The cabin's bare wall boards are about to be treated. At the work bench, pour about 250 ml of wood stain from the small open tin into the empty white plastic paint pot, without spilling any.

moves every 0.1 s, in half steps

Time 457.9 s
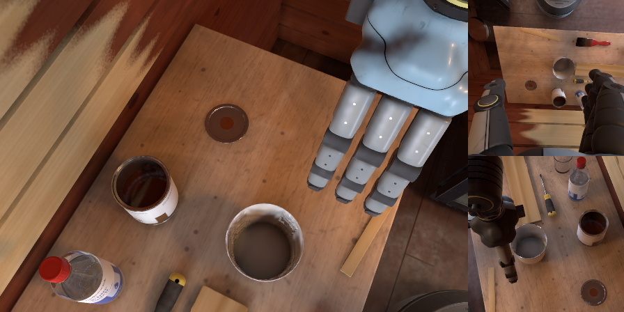C568 R534598303500600500458500409152t500408676i530590678m500590678r470590678e616480238

hold
hold
R498504501498504501500
R492510506497510503500
R484518509495518509500
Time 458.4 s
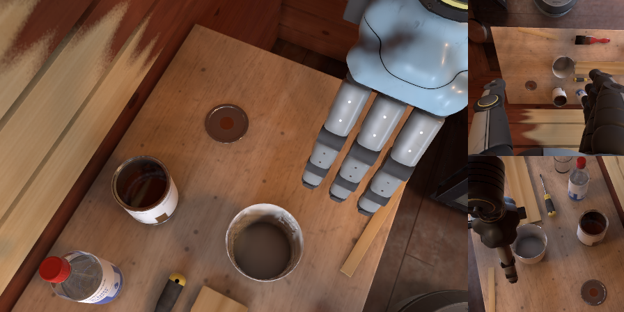C568 R533599304499600498453498412152t500408676i530590678m500590678r470590678e616481239

R476528515490526513500
R467538519485536515500
R459546525479544518500
R454552529478550519500
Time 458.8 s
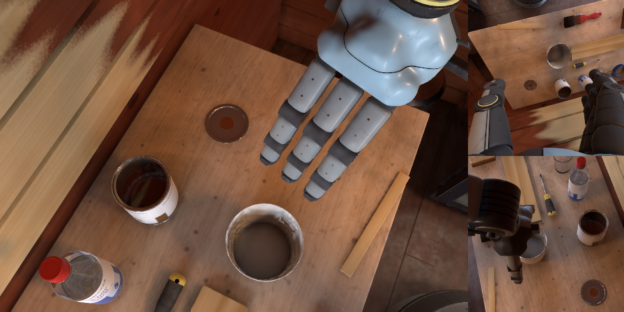C568 R525607307487599489433483428152t500408676i530590678m500590678r470590678e612485245

R455554527474552520500
R453554527471552519500
R453556527469550518500
R451558528468550516500
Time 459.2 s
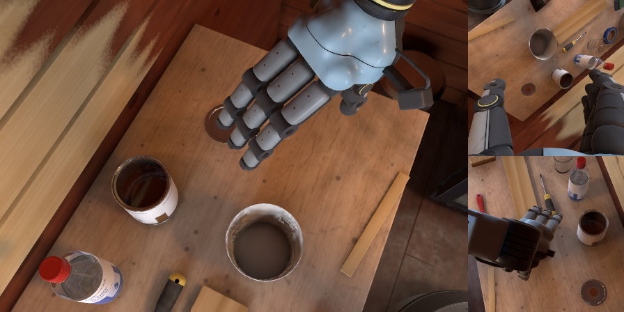C568 R515618312470593477415463461152t500408676i530590678m500590678r470590678e606492256

R453558527464550514500
R453554527462548513500
R451556528462546513500
R451556528459544512500e479564566
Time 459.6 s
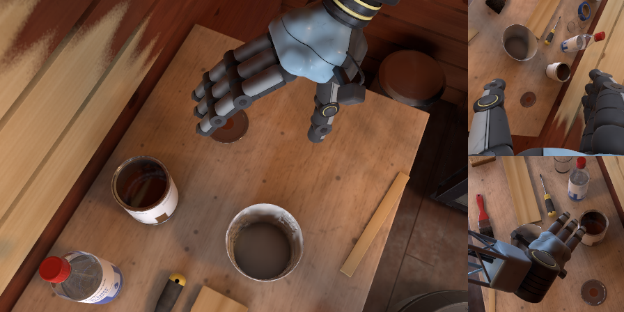C568 R505629318454583467412452502152t500408676i530590678m500590678r470590678e602503270

R452558526456542509500
R452558526455542507500
R451558528453540508500
R450556526452538506500
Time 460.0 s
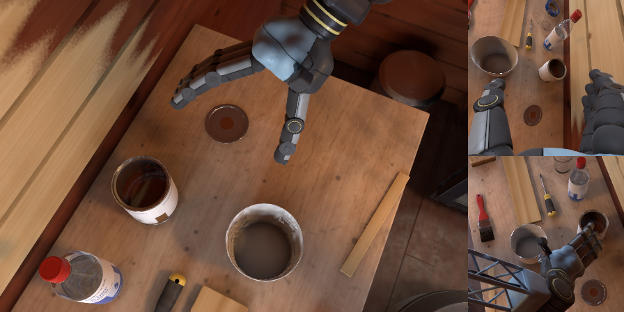C568 R495640323441569458420457541152t500408676i530590678m500590678r470590678e597518283

R450558526450536505500
R450560525449534503500
R452564521451530502500
R454566516452526501500
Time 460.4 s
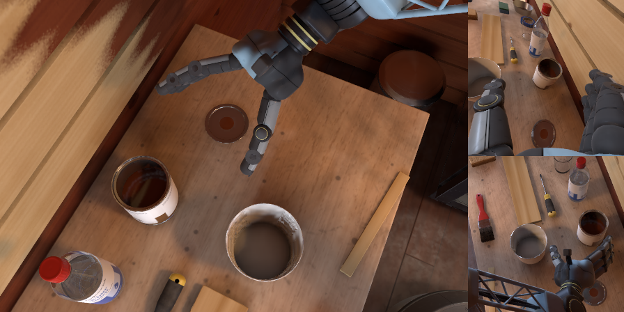C568 R485652327431553451432476570152t500408676i530590678m500590678r470590678e594538296

R456574504459520501500
R456582495466516502500e477604528
R461586487475512502500
R465588480479510503500
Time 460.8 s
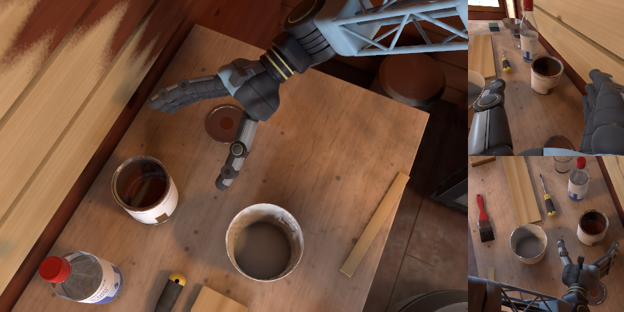C568 R476669326426542447440494579152t500408676i530590678m500590678r470590678e589559302

R472576482485508500500
R478560486489506500500
R484536489494504501500
R492522492496502500500
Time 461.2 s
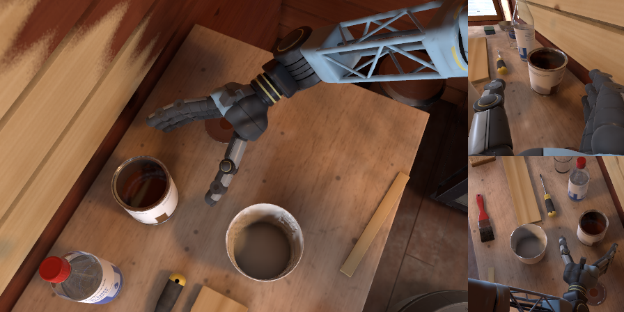C568 R472679324424538447443500582152t500408676i530590678m500590678r470590678e587573304

R497508497
hold
hold
hold
R497502497t500502500i500498500m500498500r500498500
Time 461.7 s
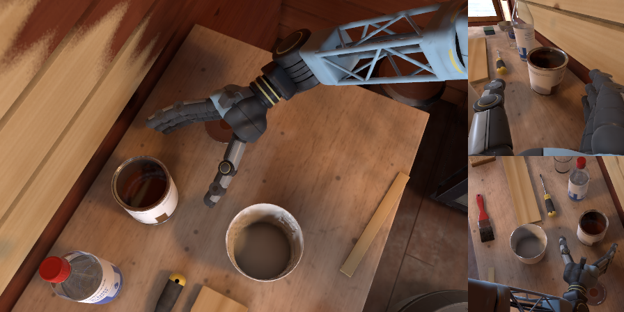C568 R472680323424538447443500582152t500408676i530590678m500590678r470590678e587574304

R490504493t500505500i500495500m500495500r500495500
R477512484
R465520476t500504500i500496500m500496500r500496500
R454528466t500504500i500496500m500496500r500496500
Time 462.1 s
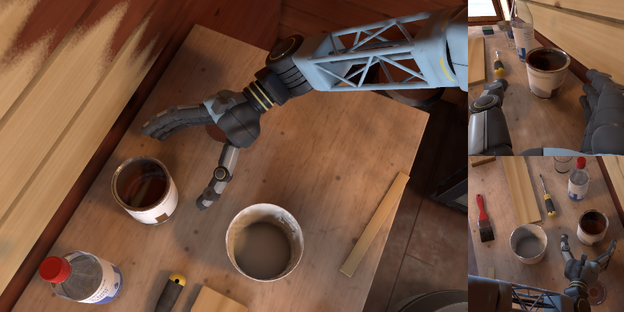C568 R468682320424538447442500582149t500413676i530585678m500585678r470585678e584577302

R446532463i500496500m500496500r500496500
R449530464t500503500i500496500m500496500r500496500
R452526466t500503499i500496499m500496499r500496499
R463518475i500496499m500496499r500496499
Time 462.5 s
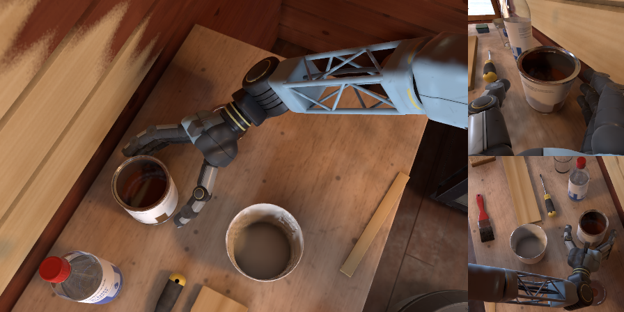C568 R458688313424538447442500582138t500417676i530579678m500579678r470579678e579585298

R473514479t500503500i500496500m500496500r500496500
R484508489t500503500i500495500m500495500r500495500
R494504496t500504500i500494500m500495500r500495500
Rt500504500i500495500m500495500r500495500
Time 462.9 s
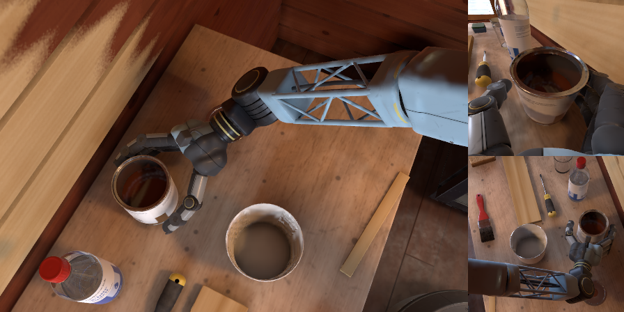C568 R454691310424538447443500582129t500421676i530573678m500573678r470573678e577588296

R500500500t500504500i500495500m500495500r500495500
Rt500504500i500495500m500495500r500495500
Rt500504500i500495500m500495500r500495500
Rt500504499i500495500m500495500r500495500
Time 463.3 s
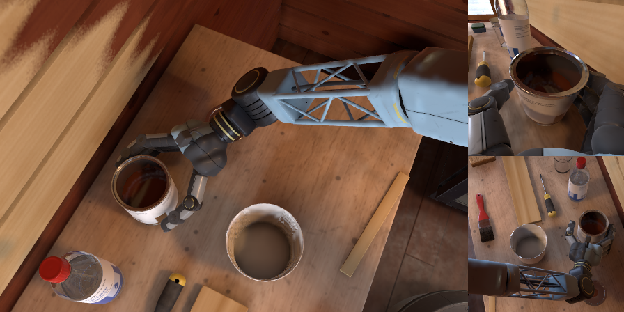C568 R454691310424538447443500582118t500426676i530567678m500567678r470567678e577588296

Rt500504499i500494500m500494500r500494500
R500500500t500504500i500494500m500494500r500494500
Rt500505500i500494500m500494500r500494500
Rt500505500i500494500m500500501r500500501
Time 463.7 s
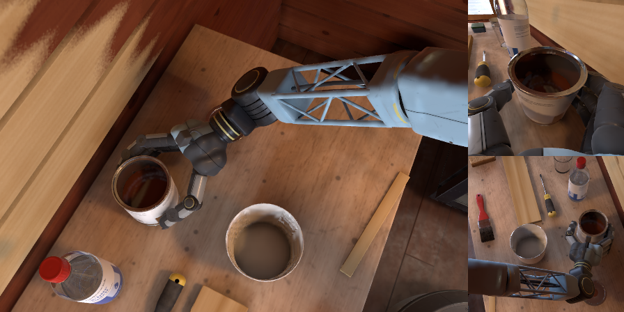C568 R454691311424538447443500582107t500431676i530560678m500561678r470561678e577588296

Rt500505500i500500501m500501500r500501500
Rt500505500i500501500
Rt500505500i500501500
Rt500505500
Rt500501500i500499500m500499500r500499500
Rt500510500i500494500m500494500r500494500
Rt500521499i500488500m500488500r500488500
Rt500529498i500485500m500485500r500485500
hold
Rt500529498i500484500m500484500r500484500
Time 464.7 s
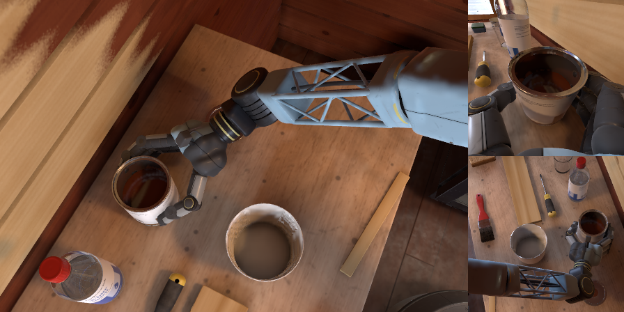C568 R454691310424538447443500582099t500438676i530559678m500560678r470561678e577588296

R500498500e495496493
R502496499
R501488497
R502478499
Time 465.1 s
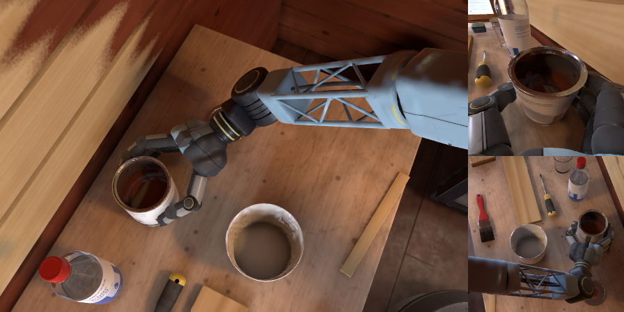C568 R454690310424538447443500582099t500438676i530559678m500560678r470560678e576587296

R504462500503496501500
R512452501505490502500
R520442500508484503500
R528440499510478502500
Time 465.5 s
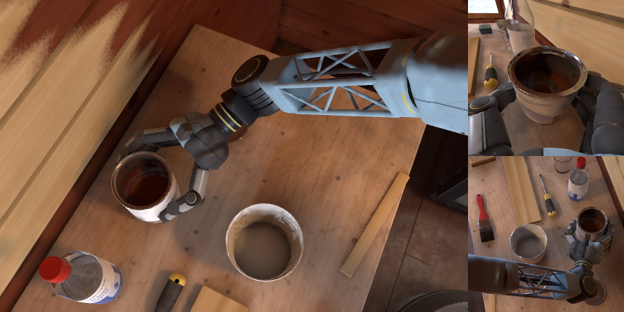C568 R456682310427539444438497578099t500438676i530558678m500560678r470560678e577580296

R532440499512472503500
R536448497515468504500
R535456495517468508500
R532462494519468509500
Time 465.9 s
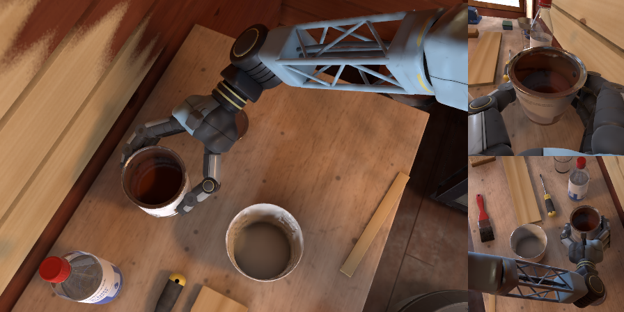C568 R463672310438543434424488564099t500438676i530558678m500560678r470560678e578574296

R530468493520470511500
R530476493521472513500
R530482493522472514500
R527482492522472514500
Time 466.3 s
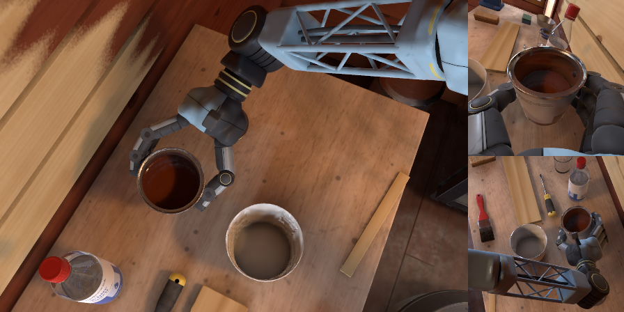C568 R469668308447548430415472545099t500438676i530558678m500560678r470560678e578569295

R526484490522474514500t500531497i500483499m500483500r500483500e495474489
R527484488521474517500
R529482487520474520500
R531482486519472518500
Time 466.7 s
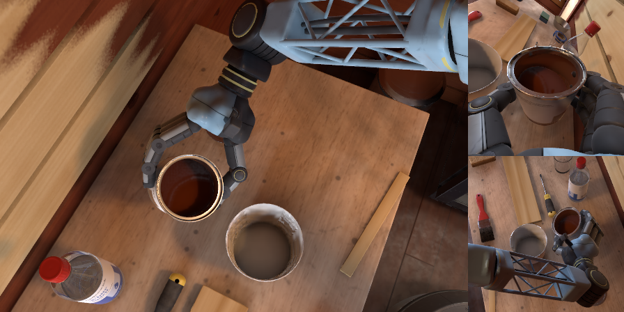C568 R475665306454552428413456523098t500438676i530558678m500559678r470559678e579563293

R531482486517474519500
R529484483515476520500
R528486485512480517500
R523486488510482513500
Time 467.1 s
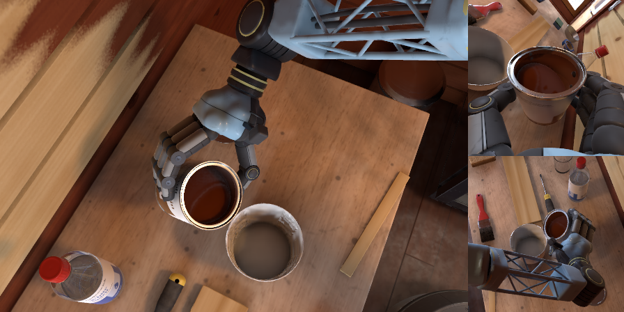C568 R481663303459554427418443504098t500437676i530558678m500559678r470559678e581556293

R514490492506488508500
R508494494504492505500
hold
hold
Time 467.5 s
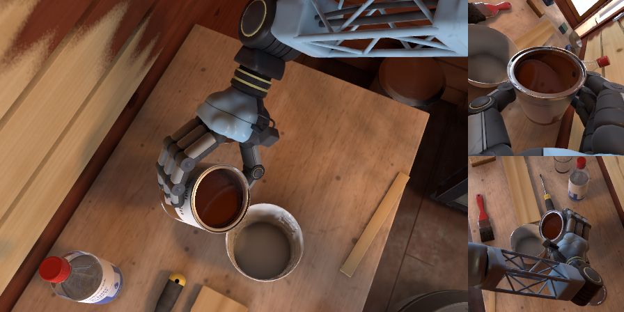C568 R483662302462555426420440497098t500437676i530558678m500559678r470559678e581555293

hold
hold
hold
hold
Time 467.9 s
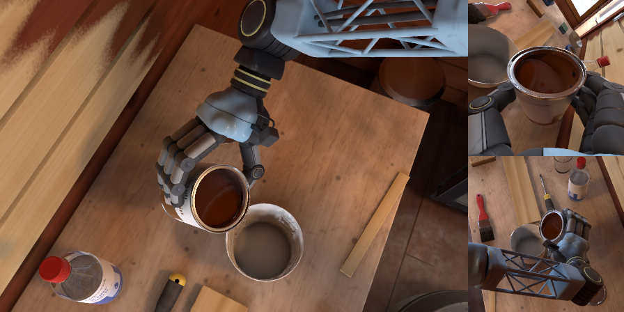C568 R483662302462555426420440497098t500437676i530558678m500559678r470559678e581555293

hold
R503496501501500502500
hold
hold
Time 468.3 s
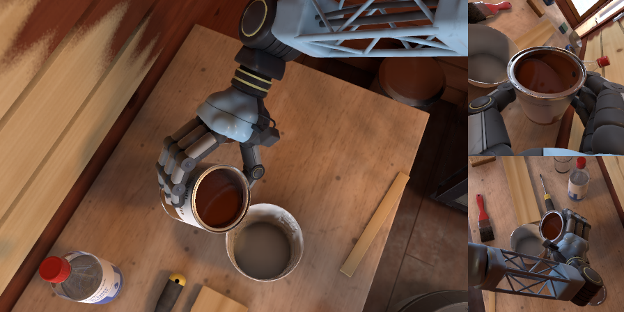C568 R483662302461555426420440497098t500437676i530558678m500559678r470559678e581554293

hold
R501496497501500502500
R506496493502500505500
R510496489505500511500
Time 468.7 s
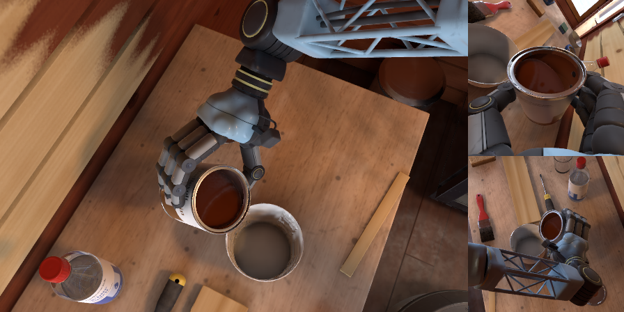C568 R483662301461555427421439496098t500437676i530558678m500559678r470559678e582553293

R516496486508500514500
R518494486512500517500
R518492487512500517500
R517490488510500517500
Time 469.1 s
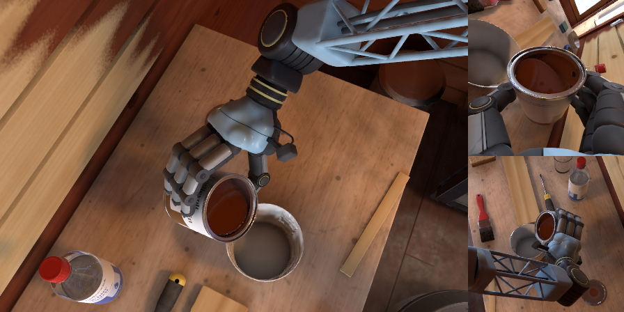C568 R486662298454555430428431492098t500437676i530558678m500559678r470559678e586546294

R513490494510500517500e518472501
R509492496511500515500e515476500
R505492496510500513500e512482501
R505492496508500512500
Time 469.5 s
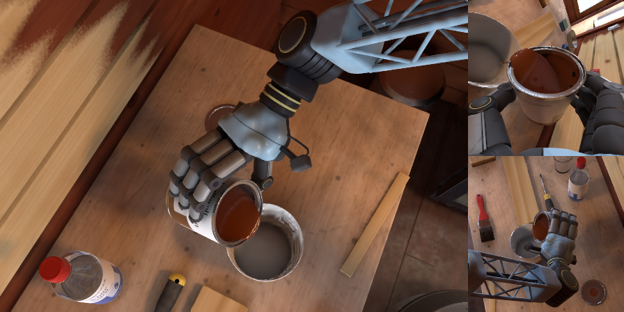C568 R487661297448555434436424487098t500437676i530557678m500559678r470559678e590541294

R504492500508500512500
R504494500508500512500
R504494498508500512500
R505496498508500512500
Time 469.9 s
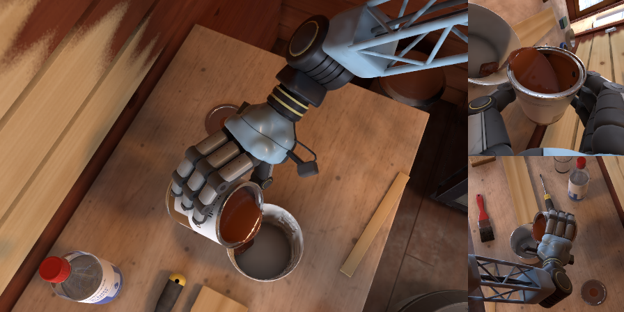C568 R488660297443553437443420483098t500437676i530557678m500559678r470559678e593539295

R505496498508500512500
R506496499508500512500
R504494498505498511500
R505496498505498511500
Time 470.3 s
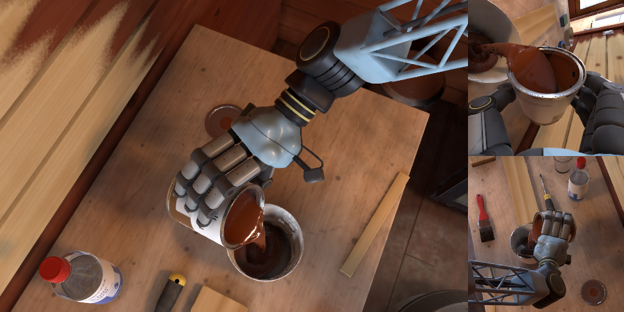C568 R489659296439551439450416479098t500437676i530557678m500559678r470559678e596537297

R506496499507500510500
R506496499507502510500
R505494496506500508500
R502498499503500507500
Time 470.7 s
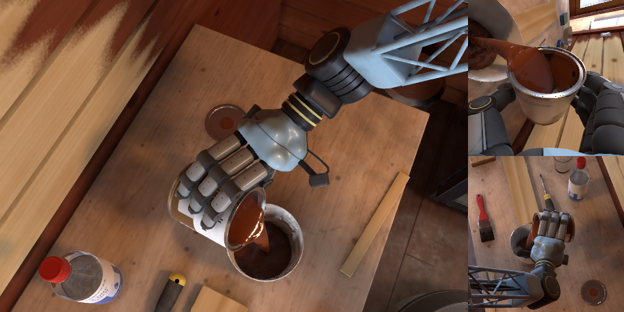C568 R489659296436550442456414475098t500437676i530558678m500559678r470559678e599537299

R502498499
R502498499501500502500
hold
hold
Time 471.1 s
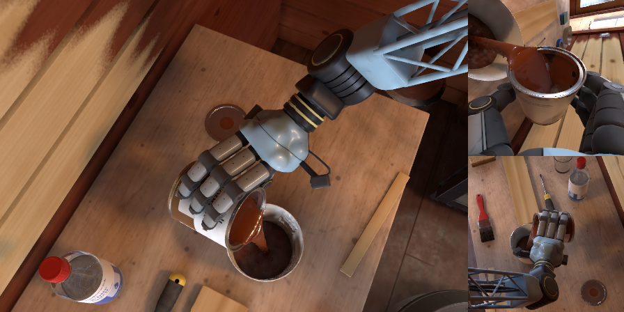C568 R489659296435549442458413474098t500437676i530558678m500559678r470559678e600537299

hold
hold
R502498499
hold
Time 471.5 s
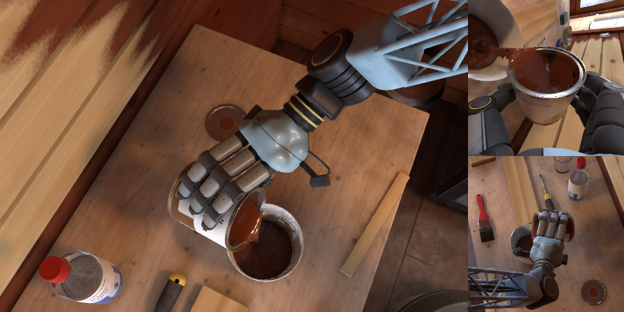C568 R489659296435549442458413474098t500437676i530558678m500559678r470559678e600536299

hold
R501498502499500498500
R500498500498500496500
R500498500493500490500
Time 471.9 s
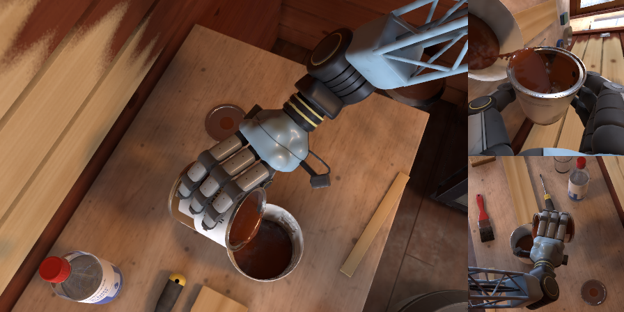C568 R489659296436550442456414475098t500437676i530558678m500559678r470559678e599536299

R500498500489500485500
R499498503487500480500
R500500500488500477500
R501500497488500479500
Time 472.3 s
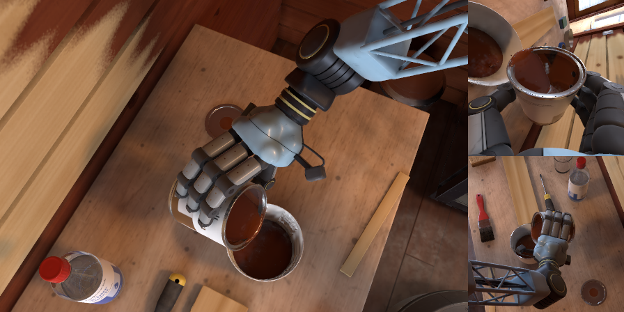C568 R490659296442553437445418482098t500437676i530558678m500559678r470559678e595537296

R502500499491500484500
R503500501493500490500
R503500501494500492500
R501500497495500493500
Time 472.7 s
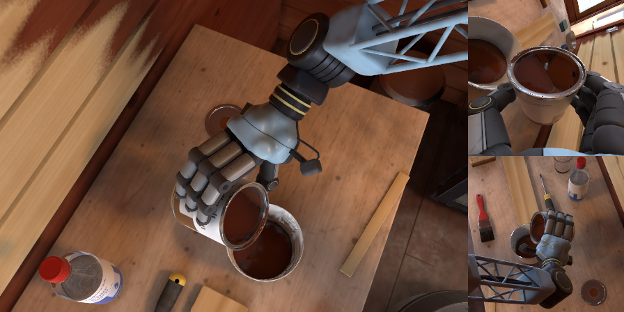C568 R490660296447554434438423486098t500437676i530558678m500559678r470559678e593539295

R501500497498500495500
R502500499498500495500
R502498499496500495500
R502500499495500493500
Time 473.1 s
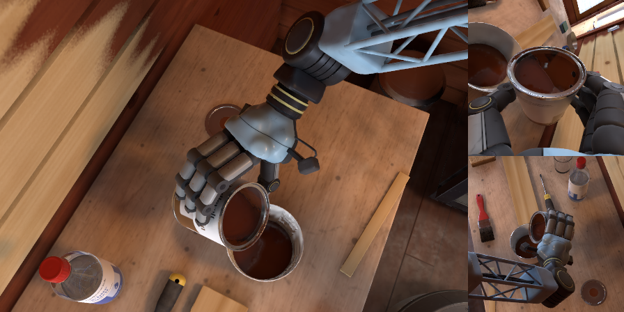C568 R490660296450555433435425488098t500437676i530558678m500559678r470559678e591539294

R502500499495500493500
R502494499496502491500
R504488500492502488500
R506482499491502484500e487496486
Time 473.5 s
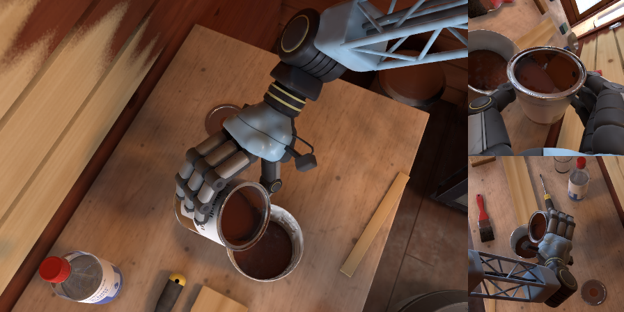C568 R491659295453555431430429492098t500437676i530558678m500559678r470559678e590540293

R508484499488504483500e487496486
R507482497488504483500
R508484499488506483500
R510488502487508482500
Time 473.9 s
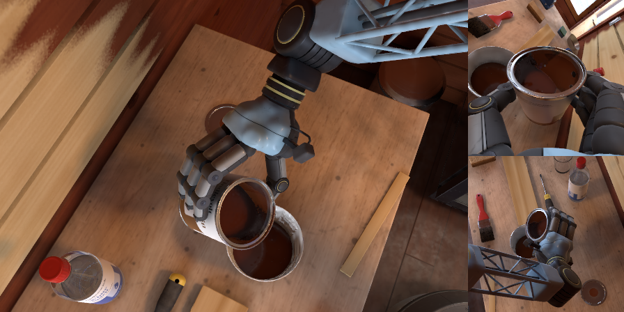C568 R492656295457555428421438499098t500437676i530558678m500559678r470559678e588539291

R511494500487508480500
R511498500485510480500
R512500501485512480500
R513502505482514479500
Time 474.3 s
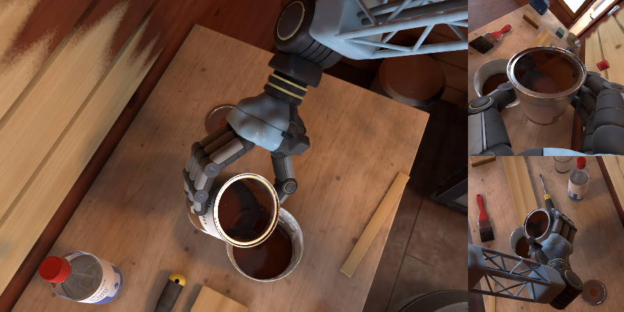C568 R494656295460554426414451511098t500437676i530558678m500559678r470559678e587540291

R512502503482516479500
R511506504482516479500
R511506504481516482500
R511506506481518482500
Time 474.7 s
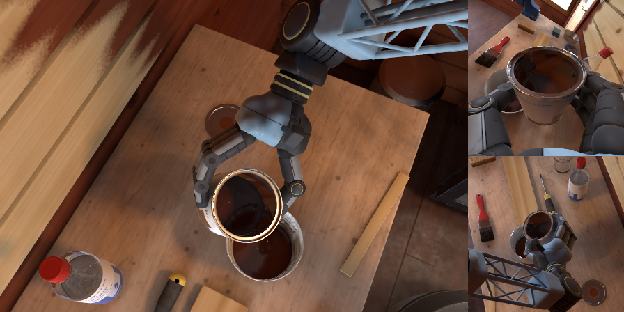C568 R497657296459550424410466526098t500437676i530558678m500559678r470559678e587542292

R511506506481518482500
R511506504482516484500
R510510502481514487500
R510510502482514488500
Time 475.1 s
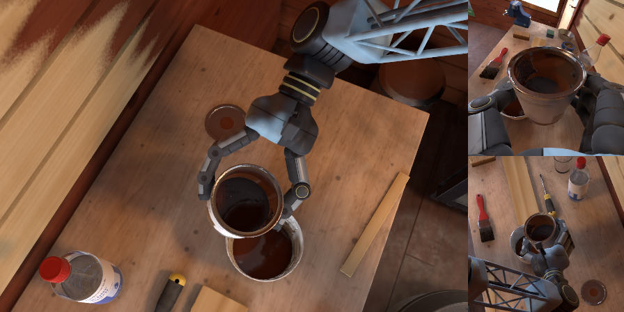C568 R499658297456545423410481540098t500437676i530558678m500559678r470559678e588544295

R510508502484512488500
R506504499486510489500
R504504500488508492500e496510502
R504502500491506495500
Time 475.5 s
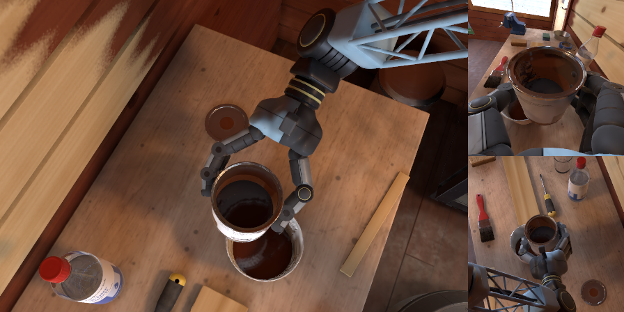C568 R500660297453541422413493549098t500437676i530558678m500559678r470559678e589547296

R504502500
hold
R500498500499500498500
hold
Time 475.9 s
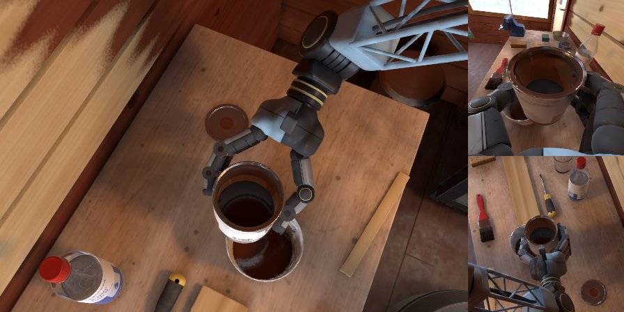C568 R500660297453540421413495550098t500437676i530558678m500559678r470559678e589547296

R500498500500500500500
hold
hold
hold
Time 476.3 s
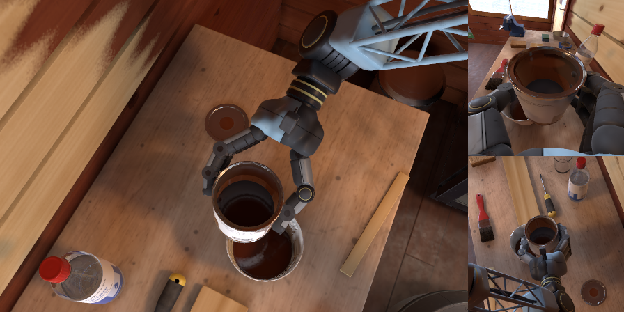C568 R500660297453540421413495550098t500437676i530558678m500559678r470559678e589547296

hold
hold
R498498501
R492498501500502500500
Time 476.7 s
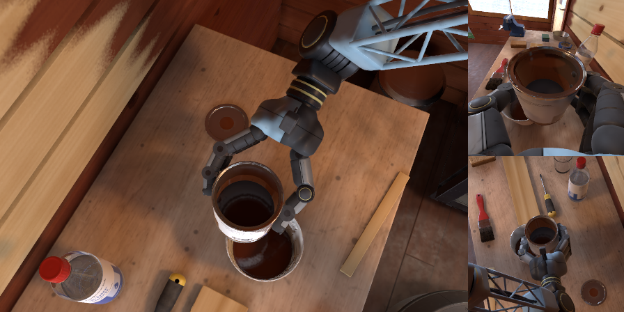C568 R500660297453540421413495550098t500437676i530558678m500559678r470559678e588547296

R480498504497506499500
R466498508497510499500
R450502516497514497500
R435504520497520497500
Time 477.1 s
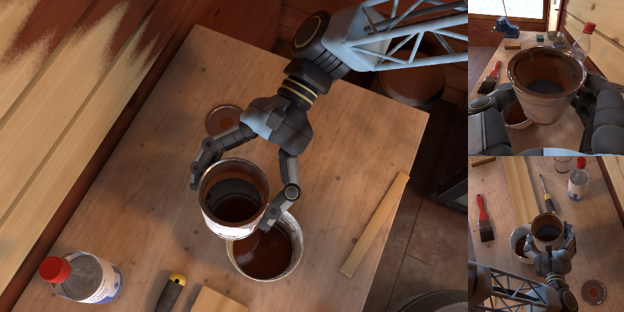C568 R493660299448539424417497555098t500437676i530558678m500559678r470559678e587549296

R423512523495522498500
R418522523496524500500
R420534522498524501500
R425544522500524500500e473554499
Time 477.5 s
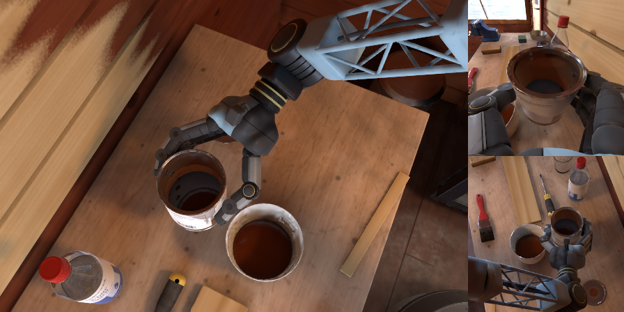C568 R477665304438538431426500567098t500437676i530558678m500559678r470559678e584558297

R426552522500522500500e472562495
R426558522500522500500e472568495
R432560519501520502500
R440558518501520502500
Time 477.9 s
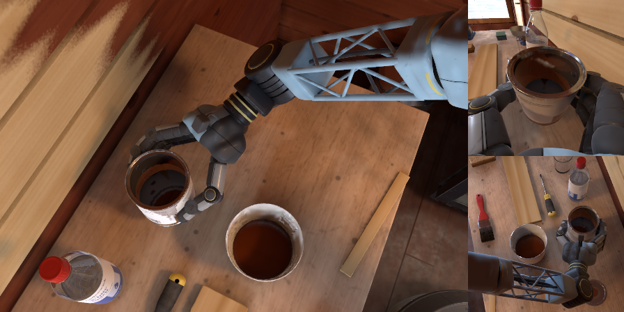C568 R462676308429538440435500576098t500437676i530558678m500559678r470559678e578572295

R452556515501516502500
R463552510500512500500
R479544507500508500500
R491536504500506500500
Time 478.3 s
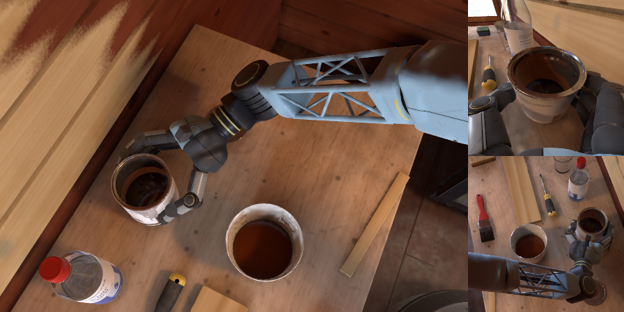C568 R454687310425537445441501581098t500437676i530558678m500559678r470559678e575585295

R497524503
R501514502
R500504500
hold
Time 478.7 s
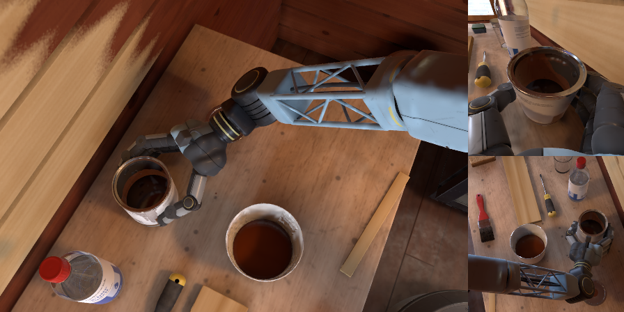C568 R454690310424537447443500582098t500437676i530558678m500559678r470559678e575588295

hold
hold
hold
hold
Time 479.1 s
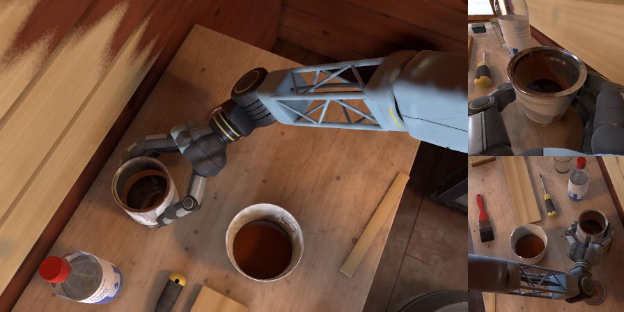C568 R453691310424538447443500582098t500437676i530558678m500559678r470559678e575588295

hold
hold
hold
hold
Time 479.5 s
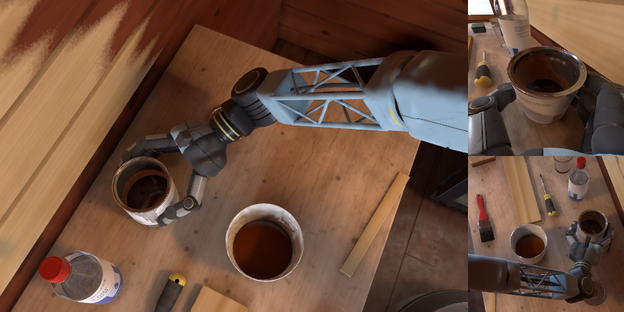C568 R454691310424538447443500582098t500437676i530558678m500559678r470559678e575588295

hold
hold
hold
hold
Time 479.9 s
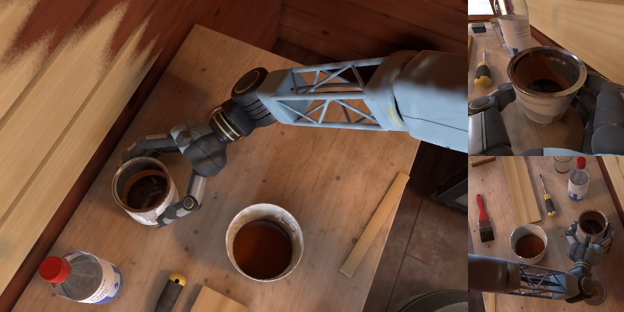C568 R454691310424538447443500582098t500437676i530558678m500559678r470559678e575588295

hold
hold
hold
hold
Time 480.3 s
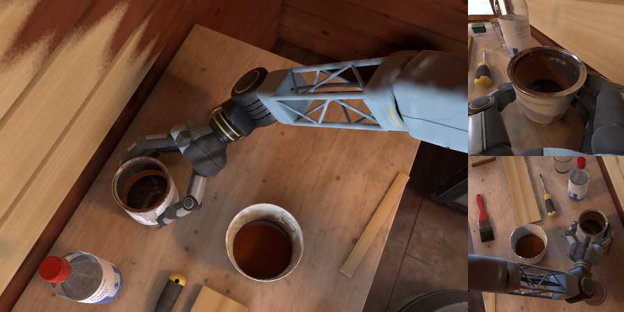C568 R454691310424538447443500582098t500437676i530558678m500559678r470559678e575588295

R501500502t500526499i500487500m500487500r500487500
Rt500510500i500495500m500495500r500495500
R503500501t500499500i500501500m500501500r500501500
R503500501
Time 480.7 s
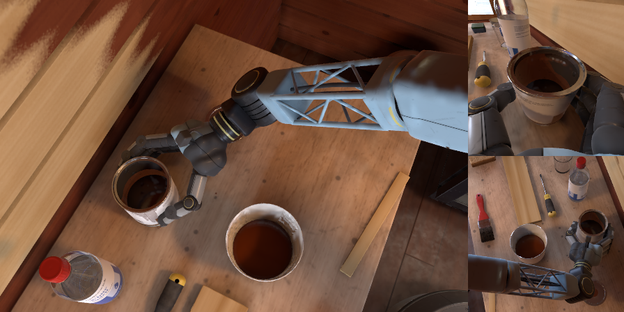C568 R454691310424538447443500582101t500436676i530559678m500560678r470560678e575588295

Rm500501500r500501500
Rt500499500i500501500r500501500
Rt500498500i500503500m500502500r500503500
R503498501t500494500i500507500m500507500r500506500
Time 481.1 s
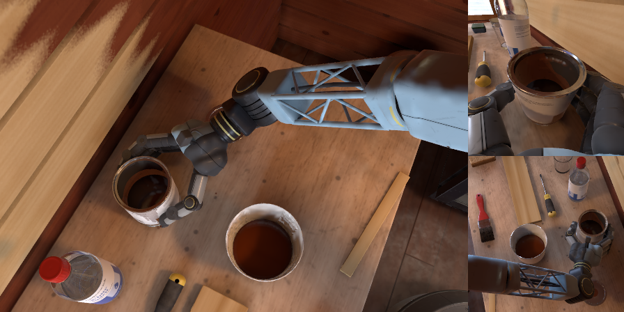C568 R454691311424537447443500582104t500434676i530560678m500561678r470562678e575588295

R503498503t500492500i500510500m500509500r500509500
R509494505t500491500i500511500m500511500r500511500
R521488513t500491500i500511500m500511500r500511500
R535478524t500490500i500510500m500511500r500511500
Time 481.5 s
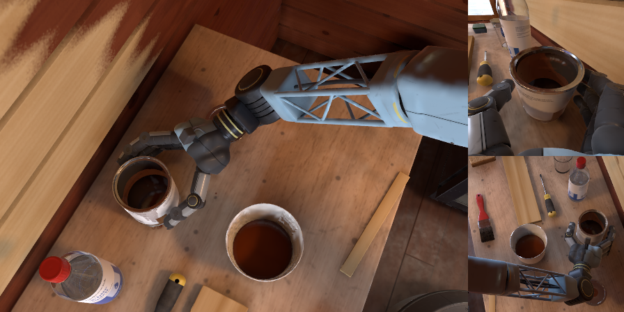C568 R456690312424537447443500582125t500425676i530573678m500574678r470574678e577586296

R548470534t500490500i500510500m500510500r500510500
R556462538e528450518
R560450541t500496500m500502500r500502500e530442517
R559438539e530434513
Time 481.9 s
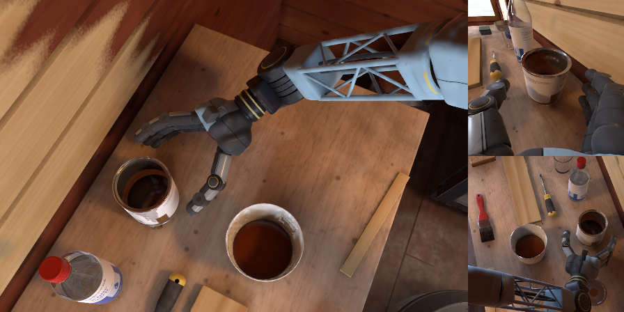C568 R466682319424537447443500582144t500416676i530583678m500583678r470583678e582576300

R556424538
R553414536
R547418532
R537432525
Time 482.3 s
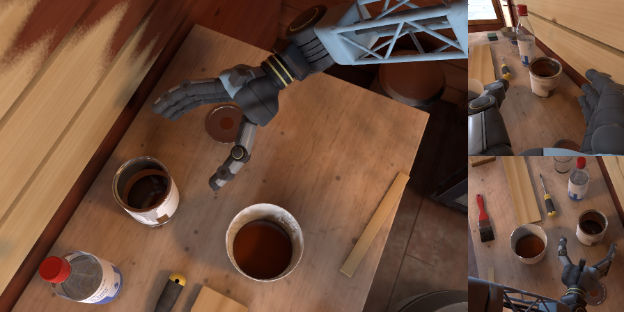C568 R477666327424537447443500582145t500415676i530583678m500583678r470583678e589561303

R523456516
R513476510
hold
hold
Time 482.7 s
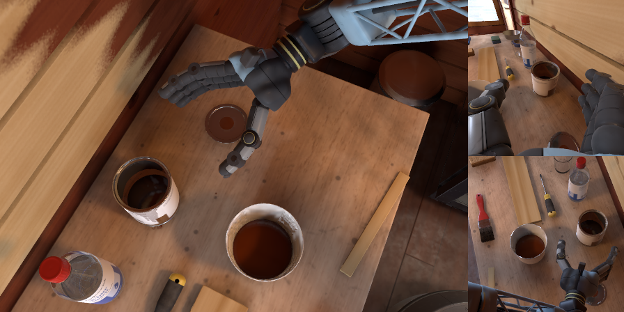C568 R481660329424537447443500582145t500415676i530583678m500583678r470583678e592556303

hold
hold
hold
hold
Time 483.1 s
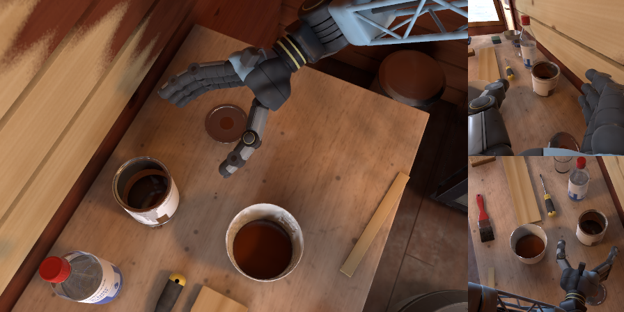C568 R481660329424537447443500582145t500415676i530583678m500583678r470583678e592556303

hold
R500498500
hold
hold
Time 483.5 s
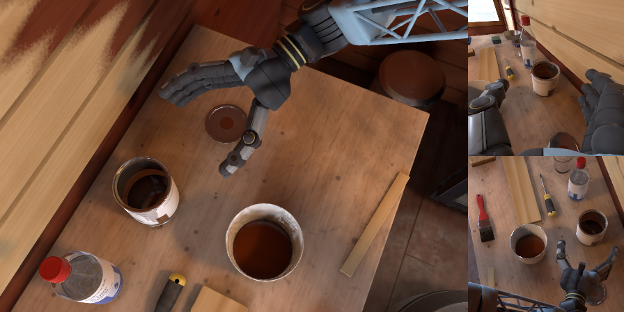C568 R481660329424537447443500582145t500415676i530583678m500583678r470583678e592556303

hold
hold
hold
hold
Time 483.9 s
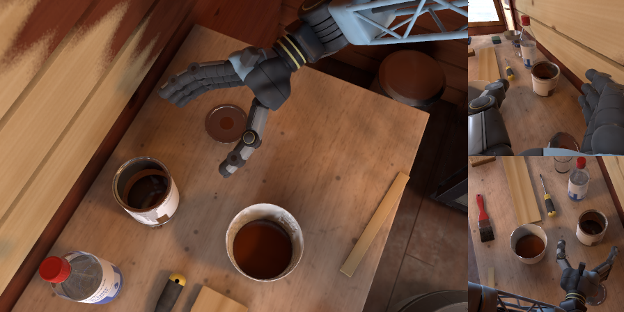C568 R481660329424537447443500582145t500415676i530583678m500583678r470583678e592556303

done
